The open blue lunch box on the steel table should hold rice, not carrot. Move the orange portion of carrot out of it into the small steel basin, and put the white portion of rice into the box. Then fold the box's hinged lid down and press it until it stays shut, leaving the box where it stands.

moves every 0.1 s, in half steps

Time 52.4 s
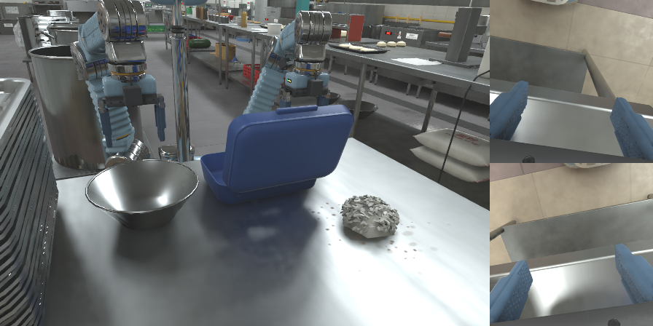C526 R445571417500600500592500539094e404538480 L539573456500600500592500539094e530540532

R499498502 L499498502
R499492502 L499492502
R499478502e502482499 L499478502e501482498
R499460502e502464499 L499460502e501464498
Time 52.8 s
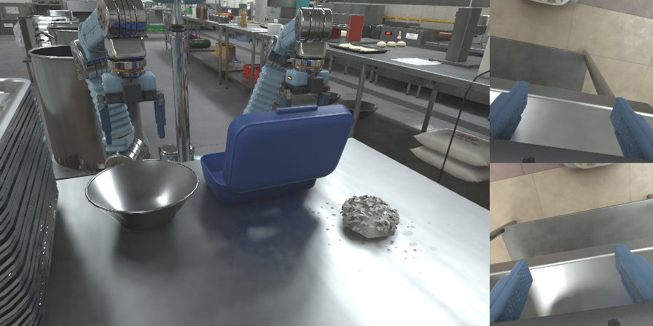C526 R446568417500600500592500539094e405537480 L539571456500600500592500539094e530540531

R499448502e502454499 L499448502e501454498
R499446502e504456499 L499446502e499456496
R499450502e504456499 L500450500e499456496
R499464502e498456501 L500462500e499456502
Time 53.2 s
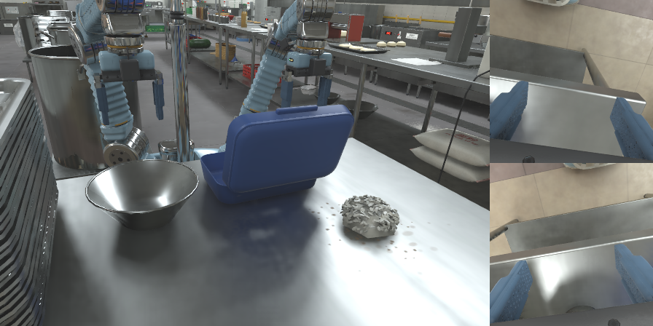C526 R446558417500600500592500539094e405528480 L539561456500600500592500539094e530530531

R499480502e496470501 Le501470502
L498494501
hold
hold
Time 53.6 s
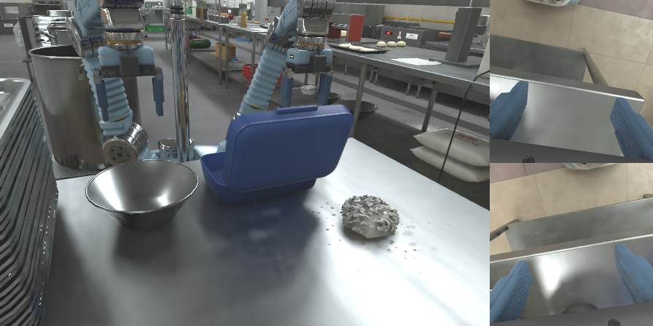C526 R446557417500600500592500539094e404524480 L539560456500600500592500539094e530526532

hold
R525498495496500499500 L503494489500490506500
R554500487492500498497 L507492471500480513500
R583504481491500495500 L511494457501472519500
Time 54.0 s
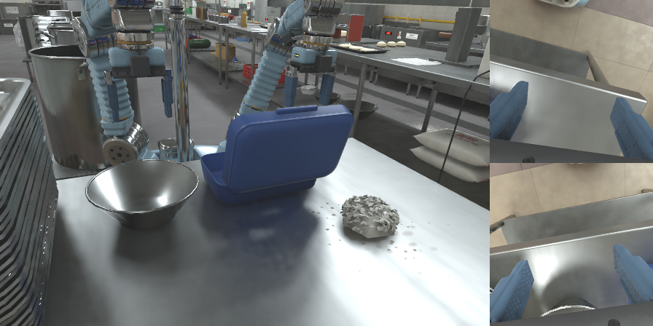C526 R451557416501600498592500539092e408524480 L540559453496600500589504545094e530527528

R594504478491500495497 L510494453500468521500
R601504478489500495500 L513498450500466521500
R603504477487500494497 L511502449500466521500
R603504477487500494500 L510502451498464522500
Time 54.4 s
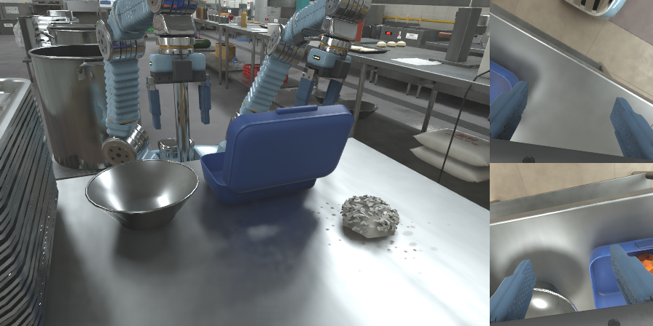C526 R474559410504599489592500539086e424526477 L542559442479598497572517567094e532531516

R601504476487500494497 L512504452498466522500
R601504478489500495500 L512504453498466520500
R601506476489500495497 L512506452500466521500
R596506479489500495500 L511504457500468521500
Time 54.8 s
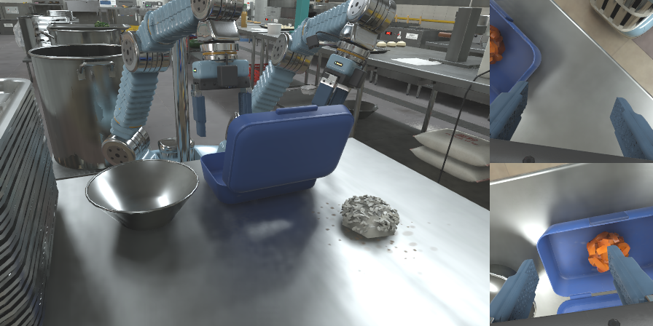C526 R495560405507598482592500539079e440533472 L545561432466593490550527582094e535535507

R587504480489498495500 L511504464501472519500
R570500483491498495500 L506500473500480515500
R554500487493500496500 L504500480499486510500
R529498492495500496500 L501498490499492504500
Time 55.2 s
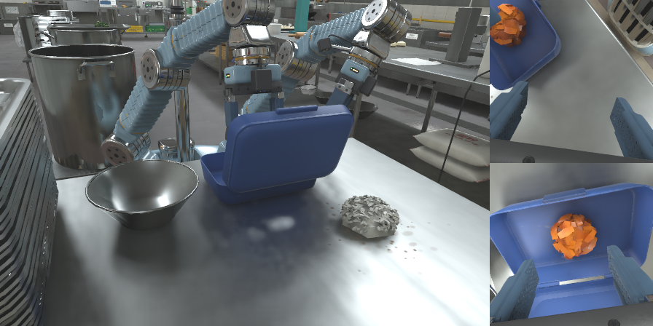C526 R509561401509597477592500539079e452542465 L547561426459590485536531588094e538539501

hold
R498496501
hold
L498498501
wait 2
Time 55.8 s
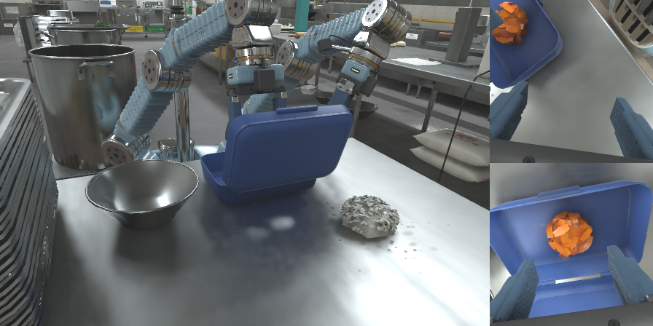C526 R509561401510597476592500539079e453543465 L547561426459590485535531588094e538539501

R495496503
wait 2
R498496501
hold
R499508498500500500497
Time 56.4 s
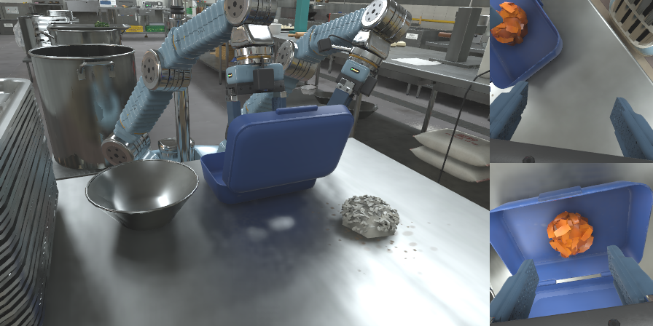C526 R509561401510597476592500539079e453542465 L547561426459590485535531588094e538539501

R500532492498500499500
R503552489497502497497
R503560489
R503558489498500499497e500494515
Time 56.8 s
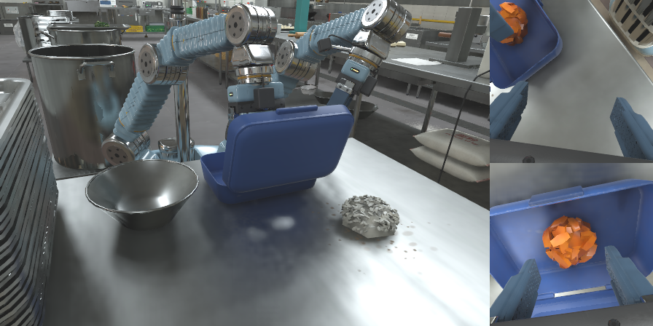C526 R510570399511596475592500539075e450539469 L547561426459590485535531588094e538539501

R501546490
R499528496500500500497
R498510499
hold
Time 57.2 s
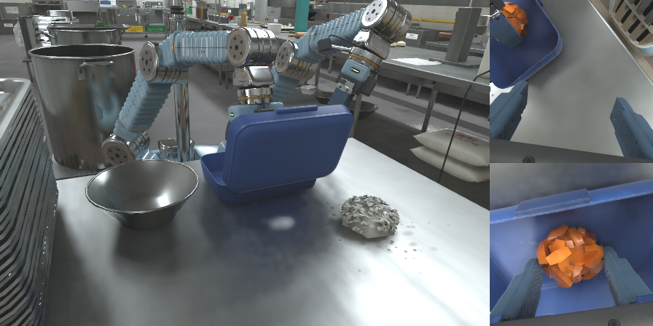C526 R510578398511596475592500539069e451539470 L547561426459590485535531588094e538540501

hold
R498496499500500500497
hold
R498498501498500499497
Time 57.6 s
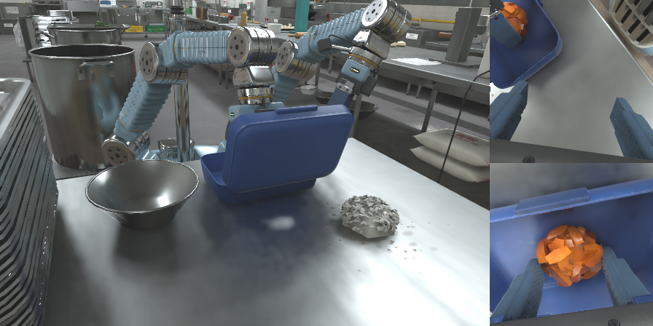C526 R510578398510596475592500539066e451539470 L547561426459590485535531588094e538540501

hold
R498496501501500498497
hold
R498498501500500500497
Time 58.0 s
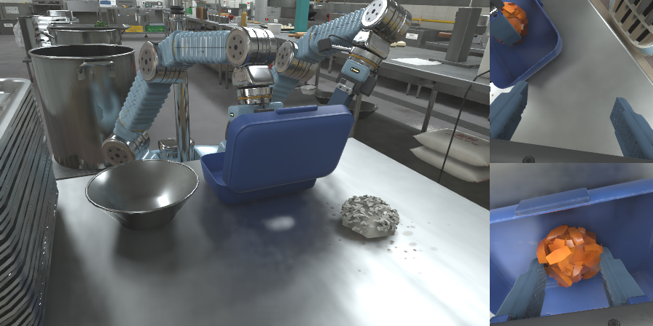C526 R510578398511596475592499539060e450539470 L547561426459590485535531588094e538540501

hold
hold
hold
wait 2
R489470495 L503498490500490506500
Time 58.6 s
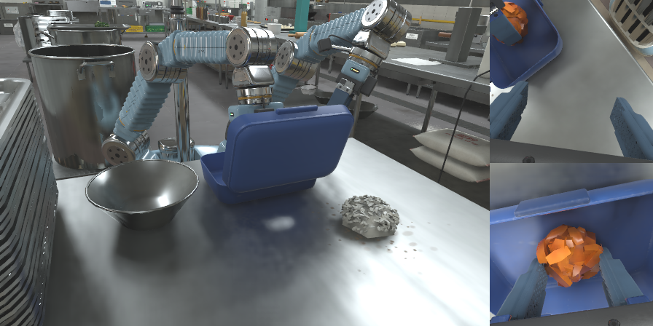C526 R510578398511596475592500539059e450538470 L547561426459590485535531588094e538540501

R479444487 L507500477500480513500
R458430473 L511502464503474520500
R437434460502500499500 L514502460502470521500
R421442451 L515504456501466523500
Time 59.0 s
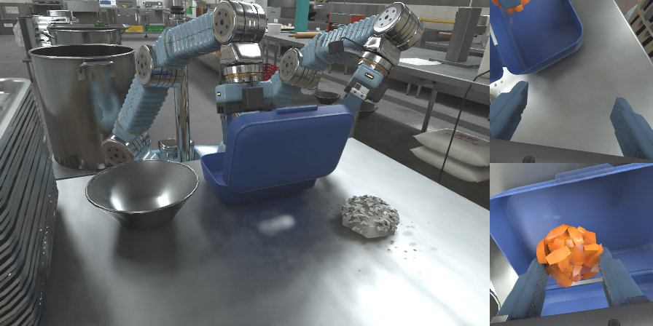C526 R503566393511596475592499539059e449540464 L549562420452585479516533593094e541545496

R413452449502500499500 L515500458501466523500
R410464446 L515500458501466523500
R408476445 L515500458502466521500
R413488449498500499500 L515500465501470519500
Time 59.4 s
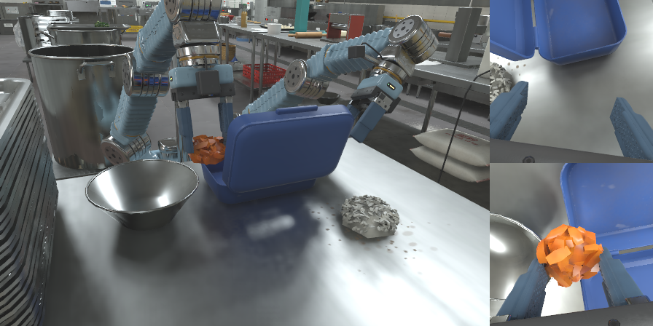C526 R487559383512596476592498539059e442543454 L552563412445578469491532594094e545551491

R420498453 L514500469499474516500
R434508463 L509498476500480515500
R450516472 L505498483501484511500
R470510487 L502498492
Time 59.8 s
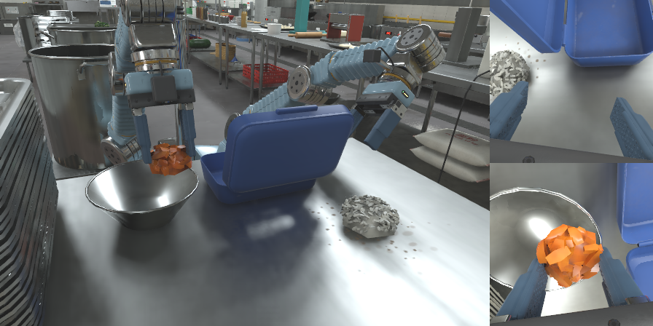C526 R472559374512596476592498539059e435542451 L555563405443572460472529591094e547554489

hold
R498496501
hold
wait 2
R499498502 L497496503
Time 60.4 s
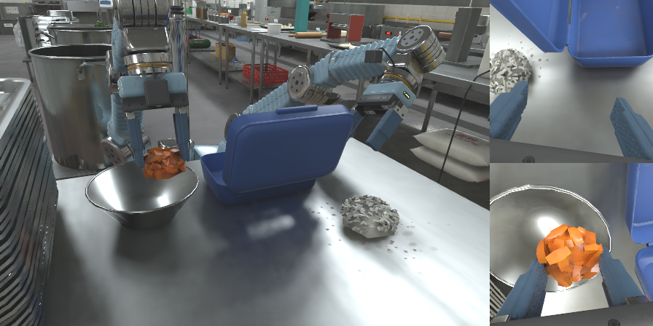C526 R470561372512596476592498539059e434541452 L555564405443571458469528591094e547554489

R501498502 L497494503
L497494503
hold
L497498503
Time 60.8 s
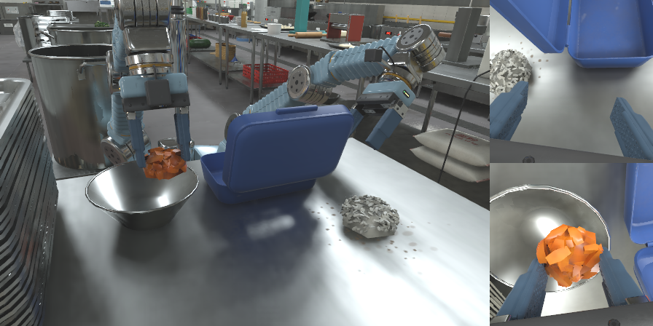C526 R470561372512596476592498539059e434541452 L555563405443571458469528591094e547554489

hold
R490506497
R477524487498500501500
R468542480
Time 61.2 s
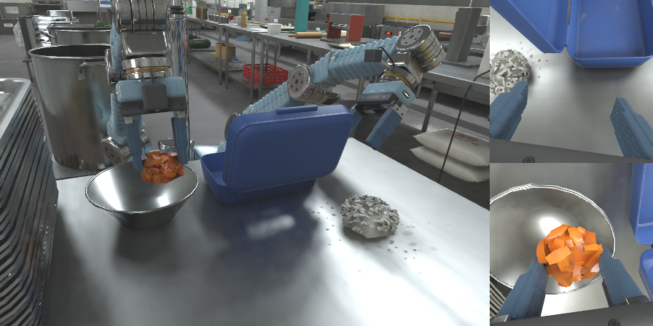C526 R468563371512596475592499539059e433540453 L555563405443571458469528591094e547553490

R466552480
R472550483499500502500
R483540489
R493526496498500501510
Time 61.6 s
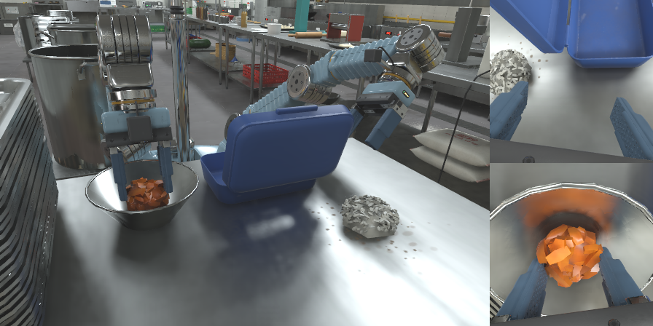C526 R463574367511596475592500539059e429538455 L555563405443571458469528591094e547553490

R498512499
R499502502500500500500
hold
hold
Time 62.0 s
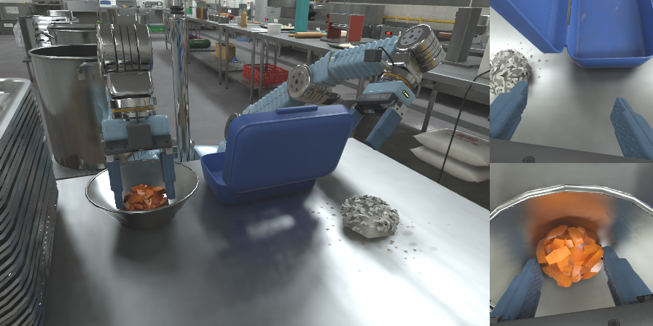C526 R463576367511596474592500539069e429537455 L555563405443571458469528591094e547553490

hold
R495470509 L501500490498490506500
R493444517500500500506 L506504475500480515500
R488424534e500492513 L511504464501472519500
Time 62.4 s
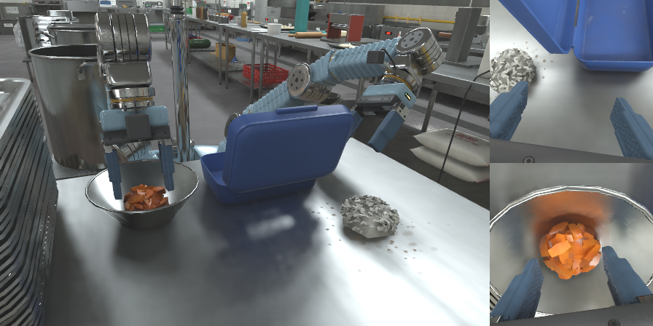C526 R463572368511596474592500539069e429537455 L555563403443569456465528589094e547553491

R483422549500500500518e492482527 L516506455502468521500
R477422564e480472540 L516504453502466521500
R474430567500500500507 L515504450501466523500
R475442563 L515504450501466523500
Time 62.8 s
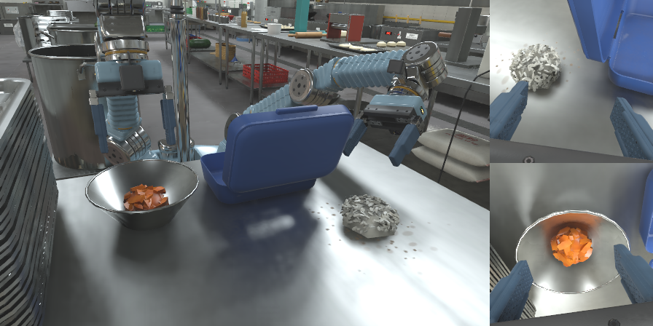C526 R459557378511596474592500539093e425532463 L559565394444562444442519579094e548556488

R480452554 L516502453501466523500
R485464542 L516502453499466523500
R488472532 L515502456500468521500
R492484519 L513500464501474517500
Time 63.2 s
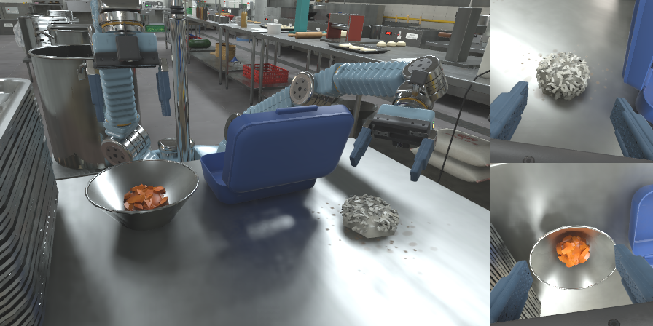C526 R455548389511596474592500539094e420528469 L562566383450552431421505561094e549558487

L508500473500480513500
L505500485
L501496496
hold
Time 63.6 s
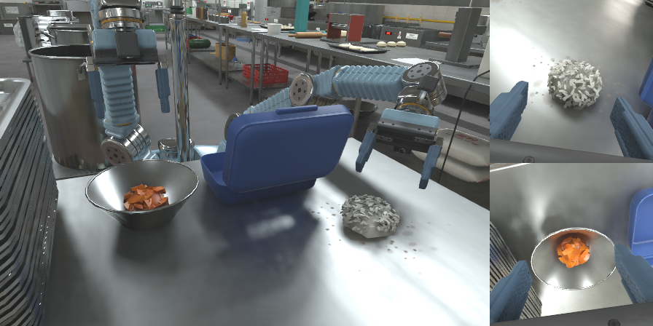C526 R455547390511596474592500539094e420528469 L564567379453550427416500554094e549558486

hold
L481510480498500501500
L465524456497500503500
L452536444496500505500
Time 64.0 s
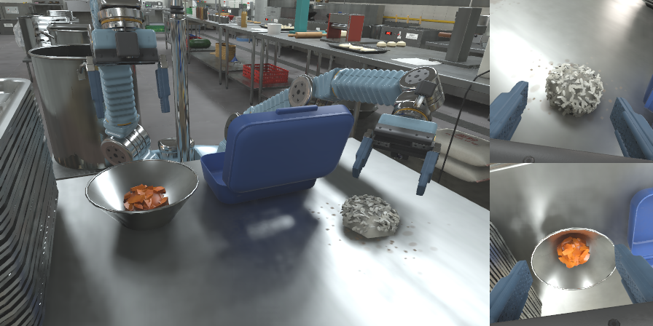C526 R455547390511596474592500539094e420528469 L561570375452549427416500554094e547560484

L450536450497498503497
L461530463
L474524474498500499500
L489514486
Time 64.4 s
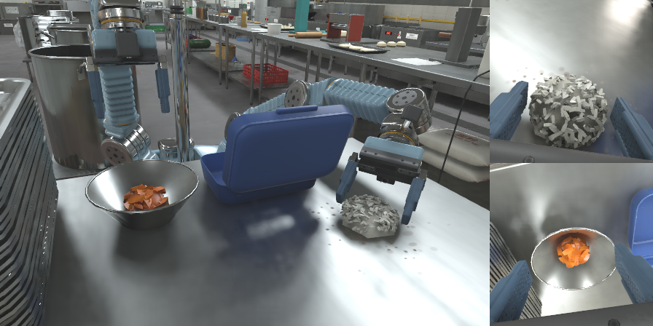C526 R455547389511596474592500539094e420528469 L553577366452547426416500554094e545563480

hold
hold
L499498504500500500497
L499498502
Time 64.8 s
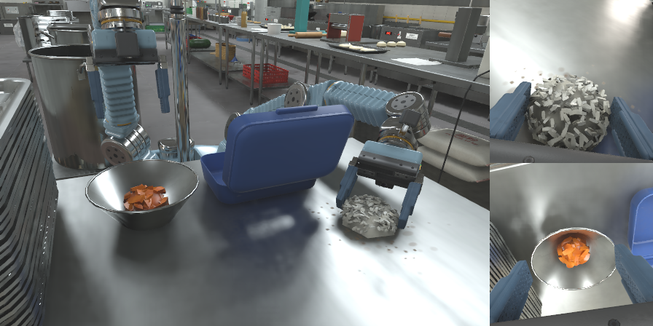C526 R455547389511596474592500539094e420528469 L552578365452547426416500554088e544563479

L499496502500500500497
hold
L499498504500500500497
hold
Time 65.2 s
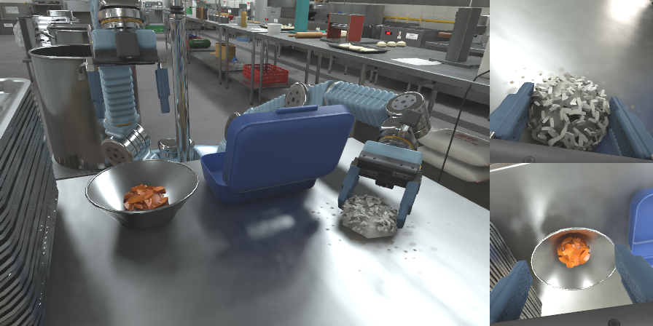C526 R455547389511596474592500539094e420528469 L552578365452547426416500554082e544563479

L499496502500500500497
hold
L498496501500500500497
hold
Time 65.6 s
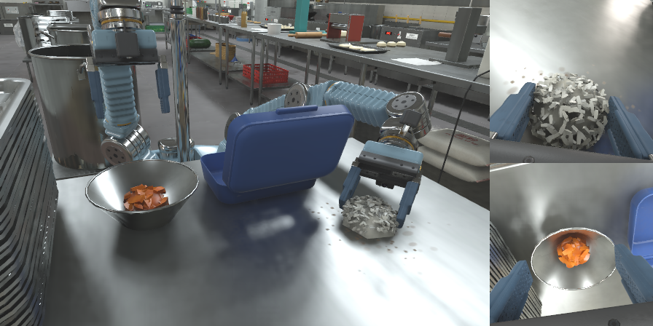C526 R455547389511596474592500539094e420528469 L553577365452547426416500554079e544563479

hold
L499498502500500500497
hold
L501494504
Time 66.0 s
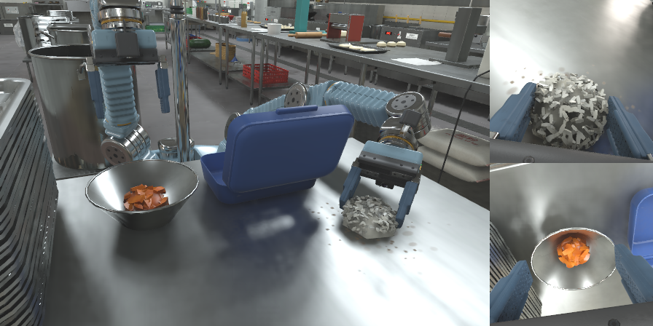C526 R455547389511596474592500539094e420528469 L552577365452547426416500554077e544563479

L509476513498502501500
L521456527494504500497
L541456552489508501500
L552470576487512502497
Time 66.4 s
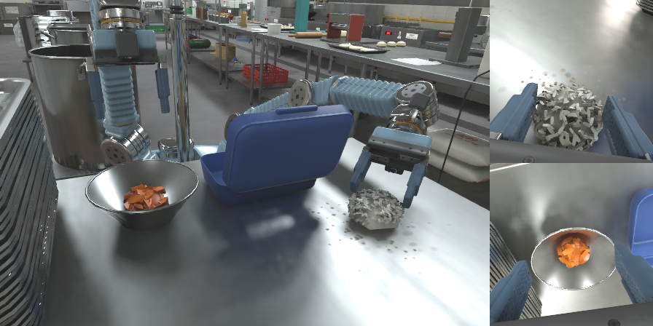C526 R455547389511596474592500539094e420528469 L559571372449543425418502557073e547562482

L549484594489516501497
R499498502 L528486600492518498497
L499482594499520496497
L487484557503514497497
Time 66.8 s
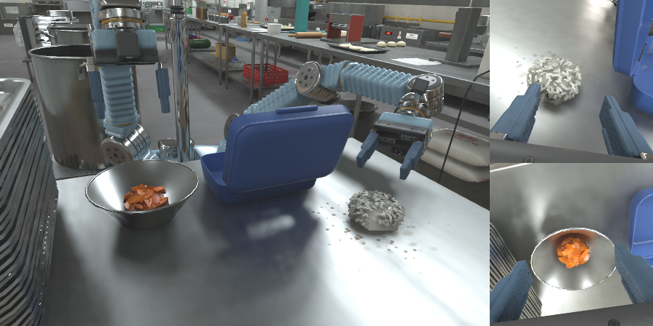C526 R455547390511596474592500539094e420528469 L563568391441541430426505567067e553553497

L488492519502506499497
L495500503502502501497
L498498501500500500497
L498498501500500500497
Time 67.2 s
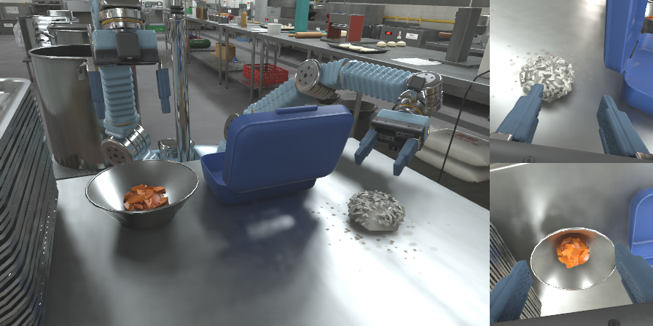C526 R455547389511596474592500539094e420528469 L563568392440541431426505567061e553552498

L498496501500500500497
L498496501500500500497
L499496502500500500497
L499498502500500500497
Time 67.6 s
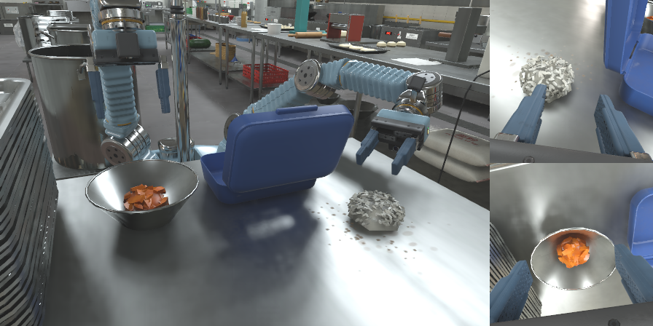C526 R455547390511596474592500539094e420528469 L563568392440541431426505567055e553551498

L499498502500500500497
L498496501500500500497
L498496501500500500497
L498496501500500500497
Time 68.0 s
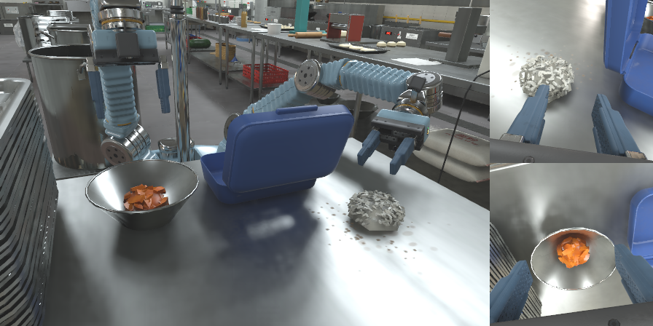C526 R455547389511596474592500539094e420528469 L562568392440541431426505567049e553552498

L499496502500500500497
L499496502500500500497
L499498502498500499497
L498498501498500499497
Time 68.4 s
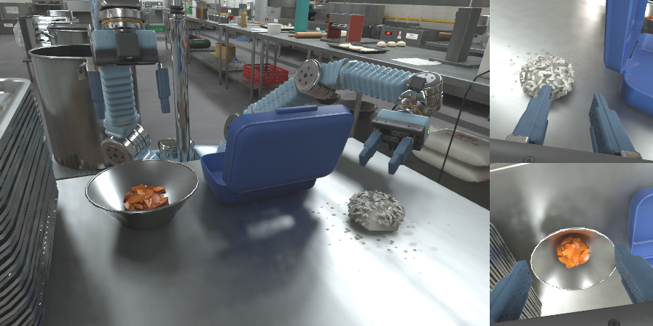C526 R455547389511596474592500539094e420528469 L563568392440541431426505567044e553552498

L498496501500500500497
L498496501500500500497
L498496501501500498497
L499496502500500500497
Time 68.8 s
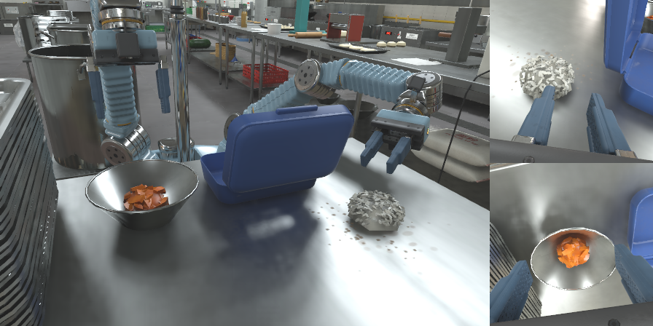C526 R455547389511596474592500539094e420528469 L562568392440541431426505567037e553551498

L499496502500500500497
L499498502500500500497
L498496501500500500497
L498496501500500500497
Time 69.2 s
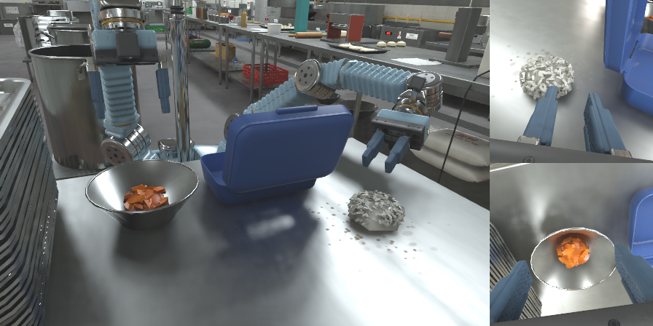C526 R455547389511596474592500539094e420528469 L563568392440541431426505567031e553551498

L498496499500500500497
L498498501500500500497
L498498501500500500497
L499496502500500500497
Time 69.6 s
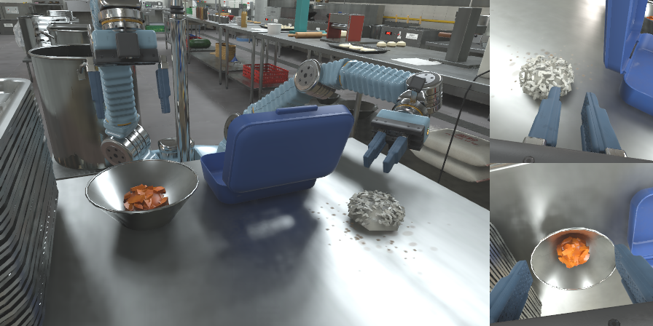C526 R455547390511596474592500539094e420528469 L562568392440541431426505567025e553551498

L499496502500500500497
L499496502500500500497
L498496501498500499497
L498498501500500500497
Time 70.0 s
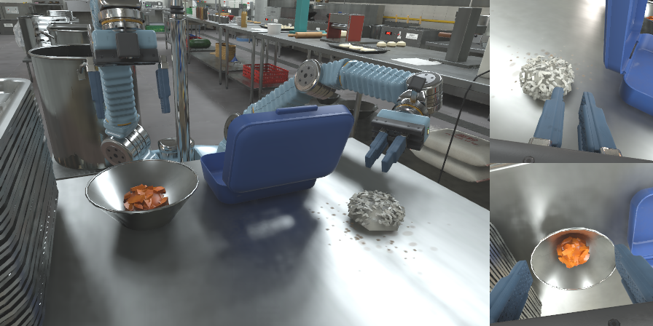C526 R455547389511596474592500539094e420528469 L563568392440541431426505567020e553552498

L499498502500500500497
L499496502500500500497
L498496501501500498497
L498496501501500498497
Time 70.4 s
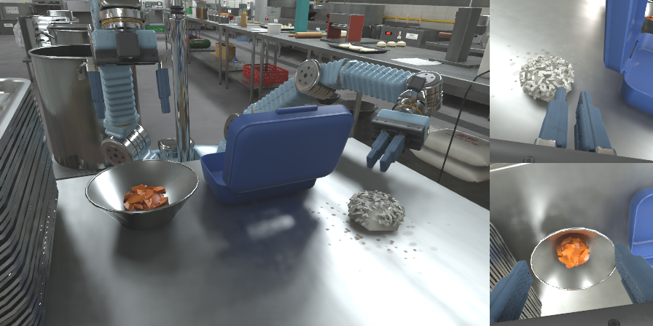C526 R455547390511596474592500539094e420528469 L562568392440542431426505567013e553552498

L498496501500500500497
L499496502500500500497
hold
L498498501498500499497
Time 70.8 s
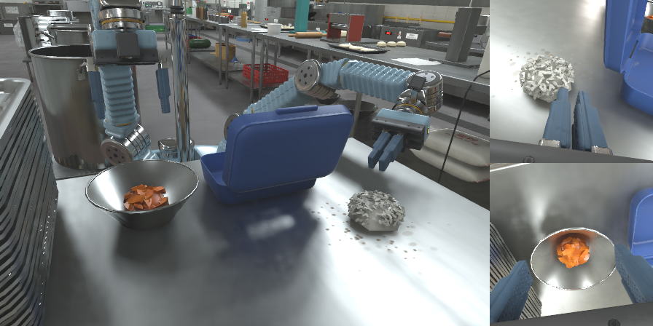C526 R455547389511596474592500539094e420528469 L563568392440542432426505567009e553552498

hold
L501496498502498501523
L501492490507492498500
L501492482512486495540
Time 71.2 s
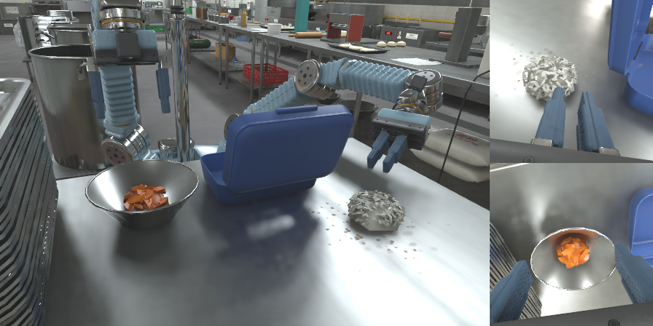C526 R455547389511596474592500539094e420528469 L563568390443544430424504565025e553552498

L502490473514480494540
L505490470517476493540
L504488472517478493540
L503488476514480494533
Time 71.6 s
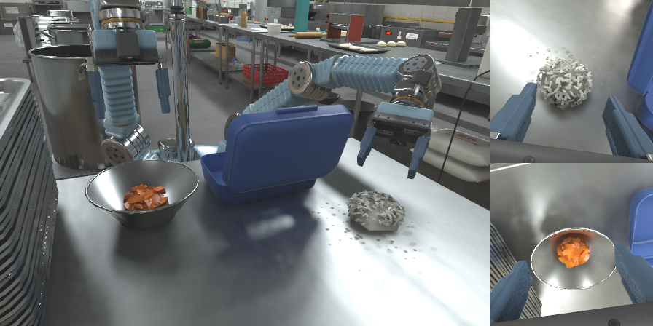C526 R455547390511596474592500539094e420528469 L564566385454553429416501554076e548552493

L504494478512484495500
L502494486507488496500
L500496494
hold
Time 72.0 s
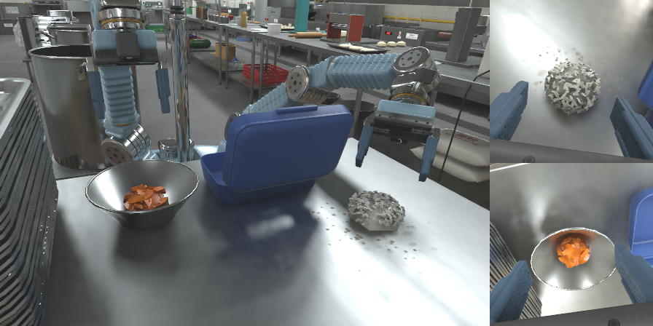C526 R455547389511596474592500539094e420528469 L564566381462559429412500547094e546554489

hold
L489514480
L477530460
L467544450
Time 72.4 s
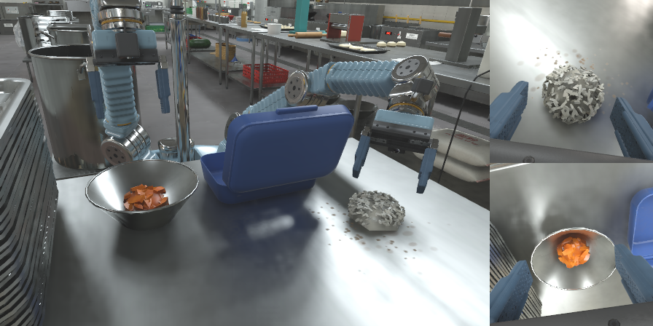C526 R455547389511596474592500539094e420528469 L562570376462559429412500547094e545556485

L464540454500500500497
L470534466
L482526476500500500497
L491514489
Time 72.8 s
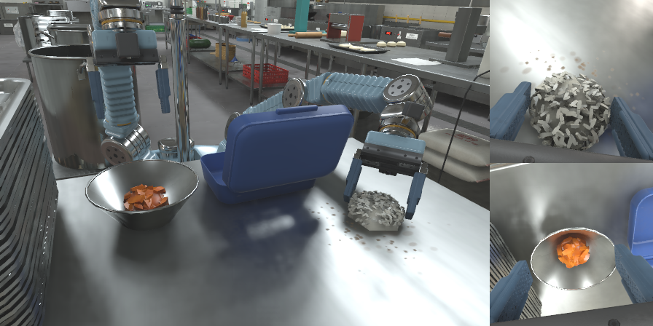C526 R455547389511596474592500539094e420528469 L557578369462559429412500547088e543560480

L497504497498500499497
hold
L499496504500500500497
hold
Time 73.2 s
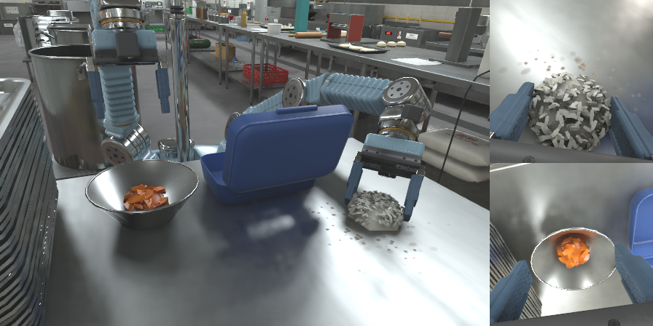C526 R455547389511596474592500539094e420528469 L557578369462559429412500547082e543560480

L499496502500500500497
hold
L499498502500500500497
hold
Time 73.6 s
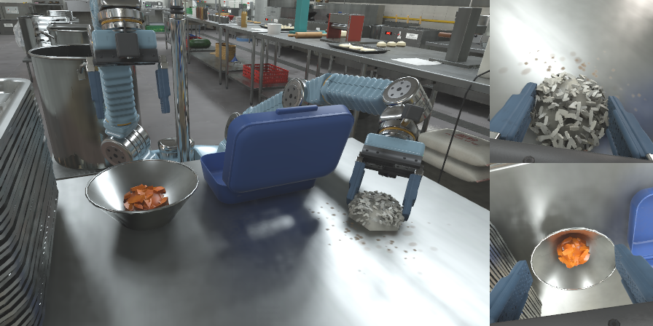C526 R455547389511596474592500539094e420528469 L557578369462559429412500547076e543561480

L498498501500500500497
hold
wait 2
L509472517498502499497
L522452538494506500500
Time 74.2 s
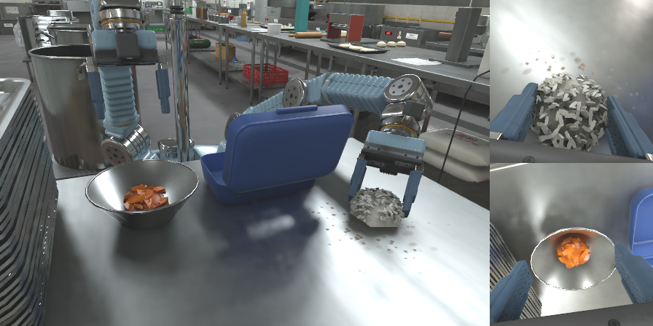C526 R455547389511596474592500539094e420528469 L558575371461558429412500548074e543560480

L536448567489514501500
L539462593489522501500
L520472608492526500500
R499498502 L491472614494530498500
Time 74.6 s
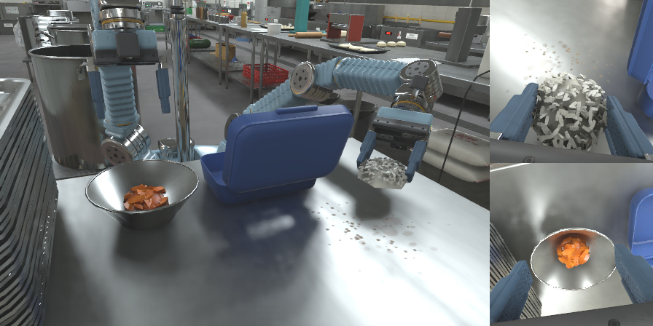C526 R455547389511596474592500539094e420528469 L564568389450554432420504561073e549552493

L451468602501532498500
L421466583505530497500
L398466563507528496500
R498496501 L388468548510528495500
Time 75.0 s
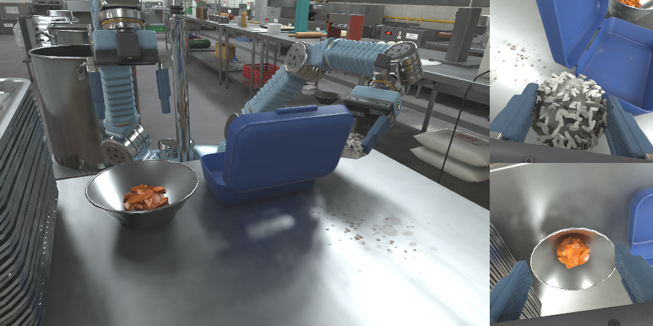C526 R455547390511596474592500539094e420528469 L548562405439556444434504575073e546541507

L381478527510528495500
L381490508507526496500
L387506487505526497500
L402518473502524499500
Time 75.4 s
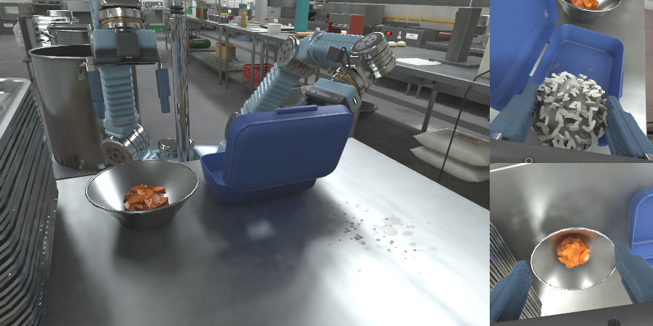C526 R455547390511596474592500539094e420528469 L525562405432561459449501586073e540538506

L422526468502520499500
R499498502 L440524478502514499500
L467514490500508500500
hold
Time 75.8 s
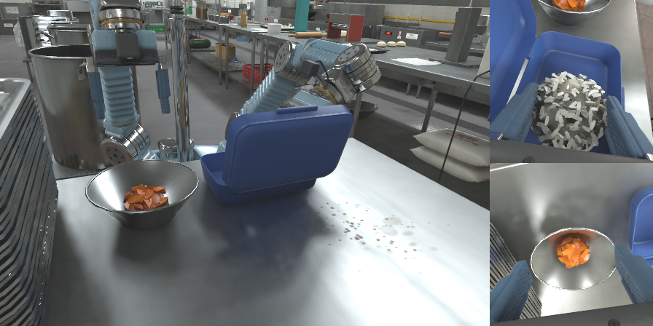C526 R455547389511596474592500539094e420528469 L515567401429561466457501590073e537541499

L499496502
hold
L500496500500500500497
hold
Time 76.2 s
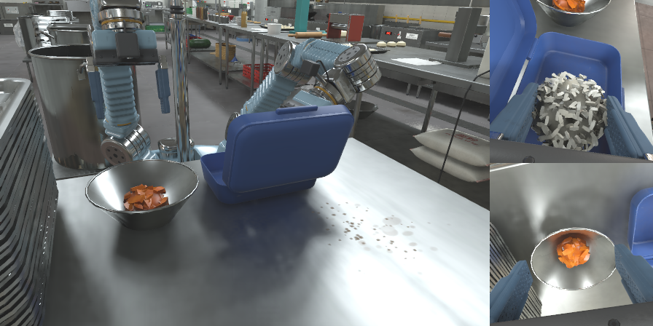C526 R455547389511596474592500539094e420528469 L515566401429561466457501590073e537541498

L494504498
L481518494500504500500
L471530491502506501500
L471536491502506501500
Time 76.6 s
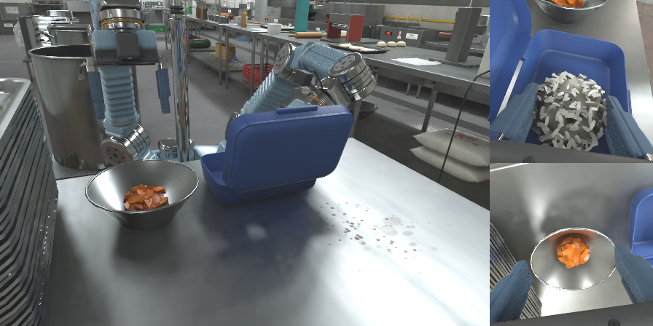C526 R455547389511596474592500539094e420528469 L511571399428561468459500591072e537542497

L477532493500504500500
L484526497
L490516499500502500516
L496504501
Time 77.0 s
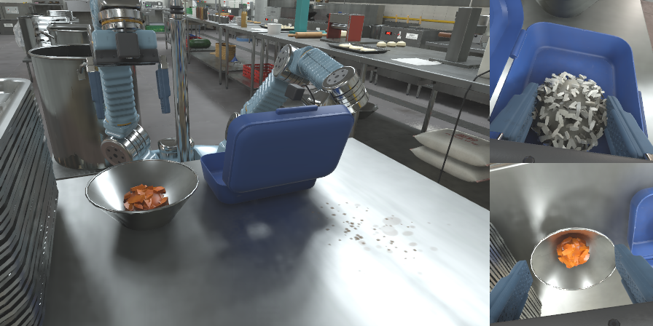C526 R455547389511596474592500539094e420528469 L508576398427561469461500592073e536542495

hold
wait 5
L500496500
hold
hold
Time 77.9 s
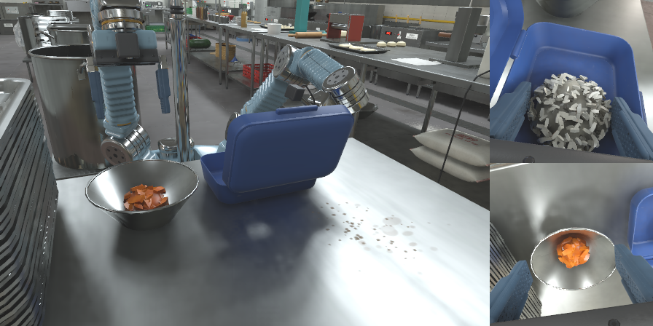C526 R455547389511596474592500539094e420528469 L508577398427561470461500592088e536543495

hold
L516472509498498501500
L535448517497494503489
L559436526493490510500
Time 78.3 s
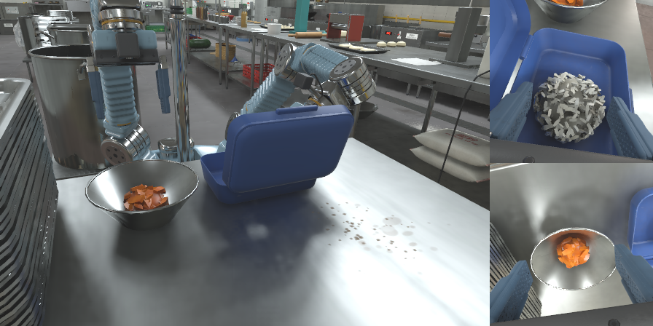C526 R455547389511596474592500539094e420528469 L513570400427560467459501591078e537542497

L575440529489486516474
L593446526484482520500
L599454517483482522476
L603466497483482522500
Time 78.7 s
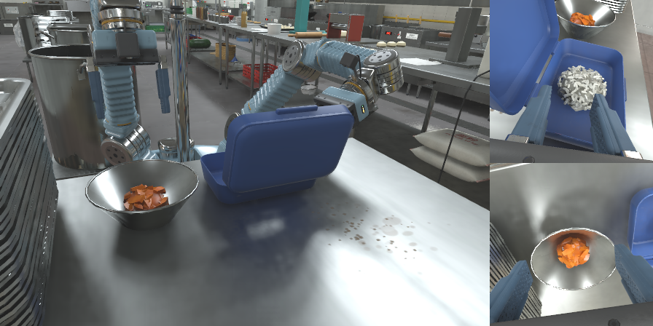C526 R455547390511596474592500539094e420528469 L532560404425545452448503585040e544540506

L600472473483482522476
L593480448482482524500
L580486428482482524480
L557490408482480526500
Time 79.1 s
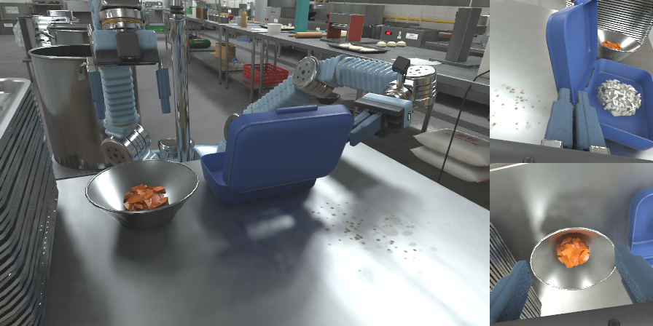C526 R455547389511596474592500539094e420528469 L550557393426526438437504578002e552550499

L531490397482480526493
L498490401482480526500
L472490412482482524500
L459488435486484519500
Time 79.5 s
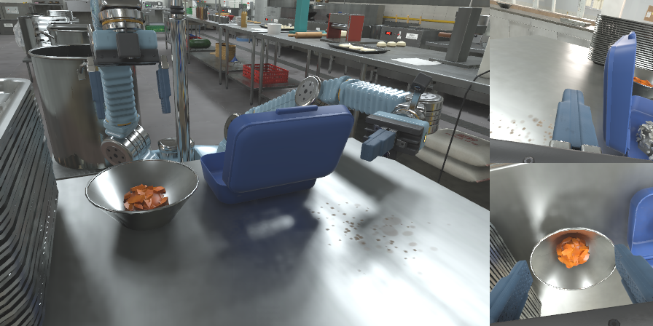C526 R455547389511596474592500539094e420528469 L550555374431506428427501569000e553561487

L459492454490488512500
L474492476494492507500
hold
hold
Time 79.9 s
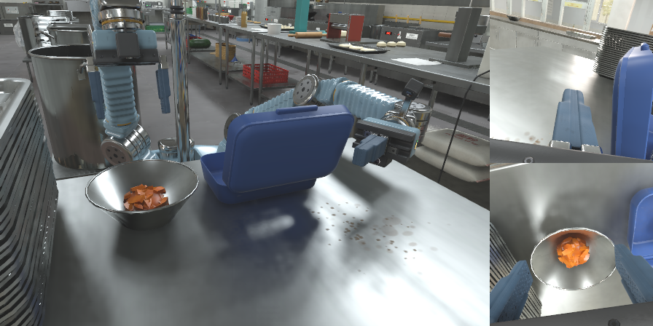C526 R455547389511596474592500539094e420528469 L546554369435500424424500565000e551561487

hold
hold
L492482514
L485466529
L477452549504500495500
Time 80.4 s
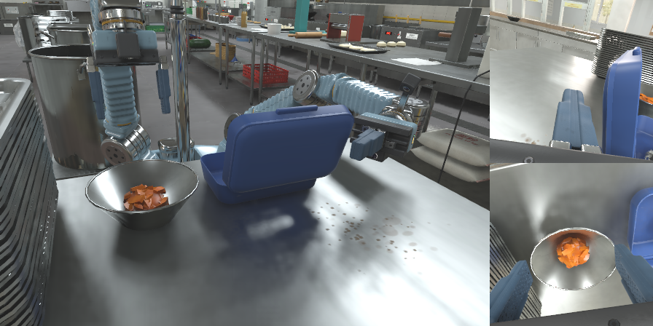C526 R455547389511596474592500539094e420528469 L545553371435500424424500565000e551557490

L473452563511502491500
L470458566520502483500
L471472562525500478500
L475482557528500475500
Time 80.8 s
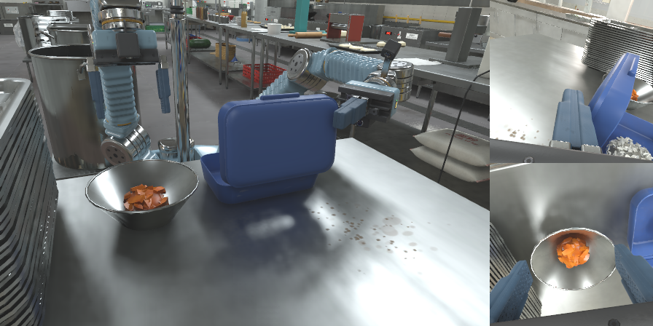C526 R455547389511596474592500539094e420528469 L539544384435516425424500565000e546544502

L475490557529500473500
L474500553531502474500
L468506551530502476500
L463512545528500475500
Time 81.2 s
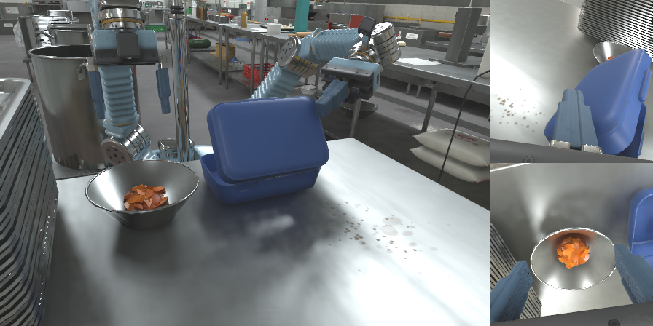C526 R455547389511596474592500539094e420528469 L534544395440542432425500566000e540537508

L456514543528500475500
L449520539528500475500
L443526537528500475500
L444532533525500478500
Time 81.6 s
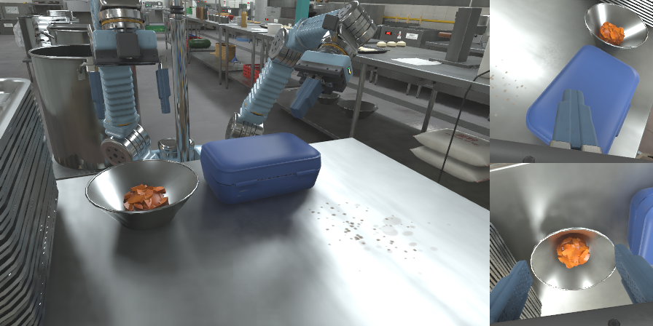C526 R455547389511596474592500539094e420528469 L525548402448561440424500565000e533532512

L447536532523500480500
L457540527517502486500
L465540525511502491500
L480538519506500495500
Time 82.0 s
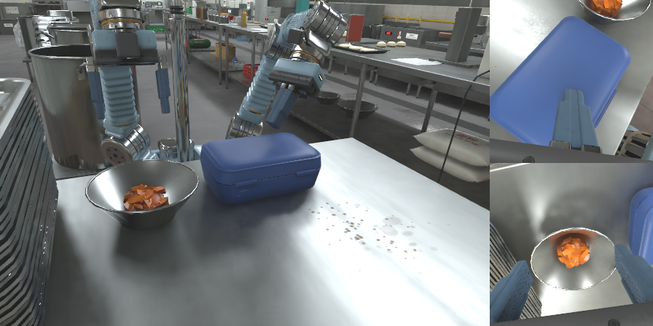C526 R455547389511596474592500539094e420528469 L515557408457575451425500566000e529530515

L489530516503500497500
L497524510
L499520504
hold
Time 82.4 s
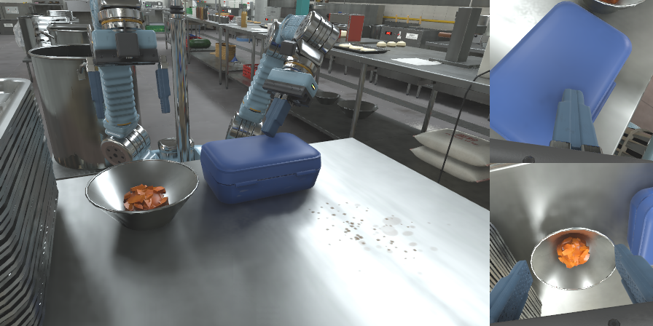C526 R455547390511596474592500539094e420528469 L513562410458576450424501565000e529529518

L499516502
hold
hold
L499490502
L499462502504500499535
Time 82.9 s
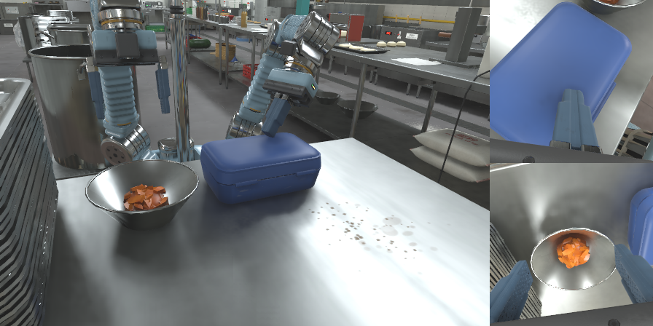C526 R455547389511596474592500539094e420528469 L513562410458576451424500565000e529529518

L497426511
L496406528500500500540
L495406544500500500540
L494416555500500500540
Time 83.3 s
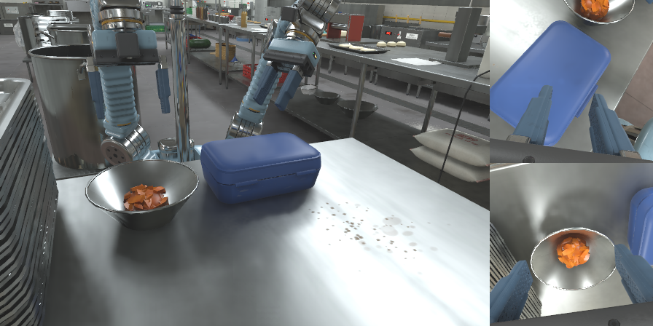C526 R455547389511596474592500539094e420528469 L513547414458577451424500565043e528528518

L493428565500502500540
L495444567500500500529
L494462561
L493476550
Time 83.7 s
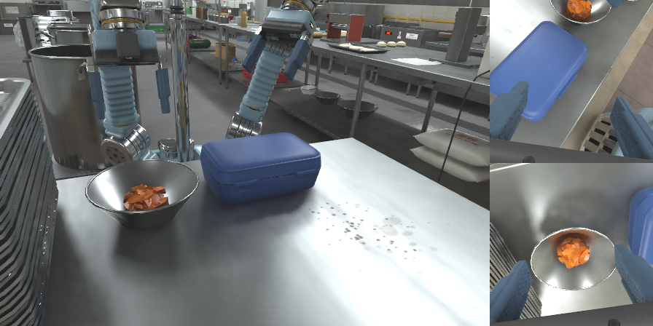C526 R455547389511596474592500539094e420528469 L512534428458577451424500565094e528526527

L498488529
L498496512
hold
hold
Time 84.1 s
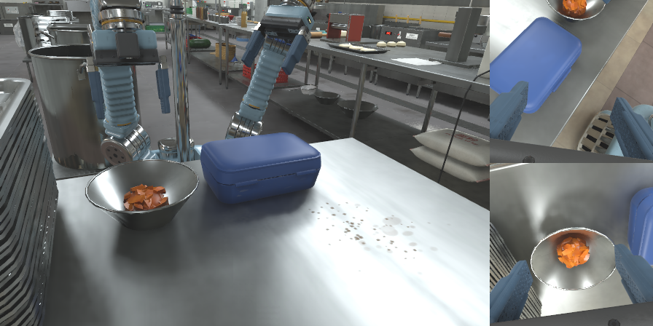C526 R455547389511596474592500539094e420528469 L512533431458577451424500565094e528526530

hold
hold
hold
hold
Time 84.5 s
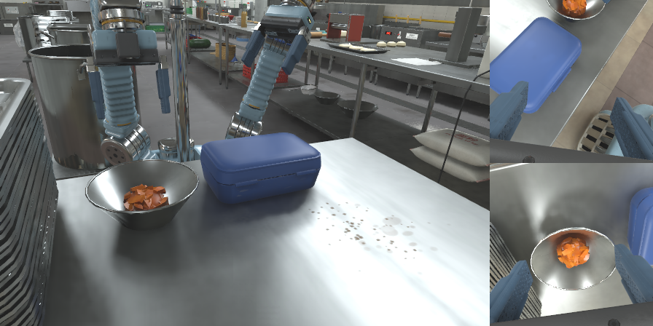C526 R455547389511596474592500539094e420528469 L512533431458577451424500565094e528526530

hold
hold
hold
hold
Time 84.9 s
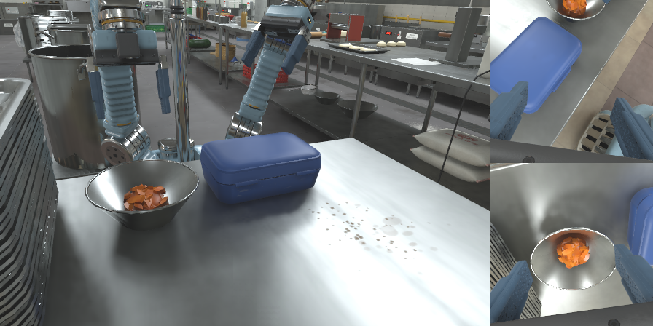C526 R455547389511596474592500539094e420528469 L512533431458577451424500565094e528526530

done
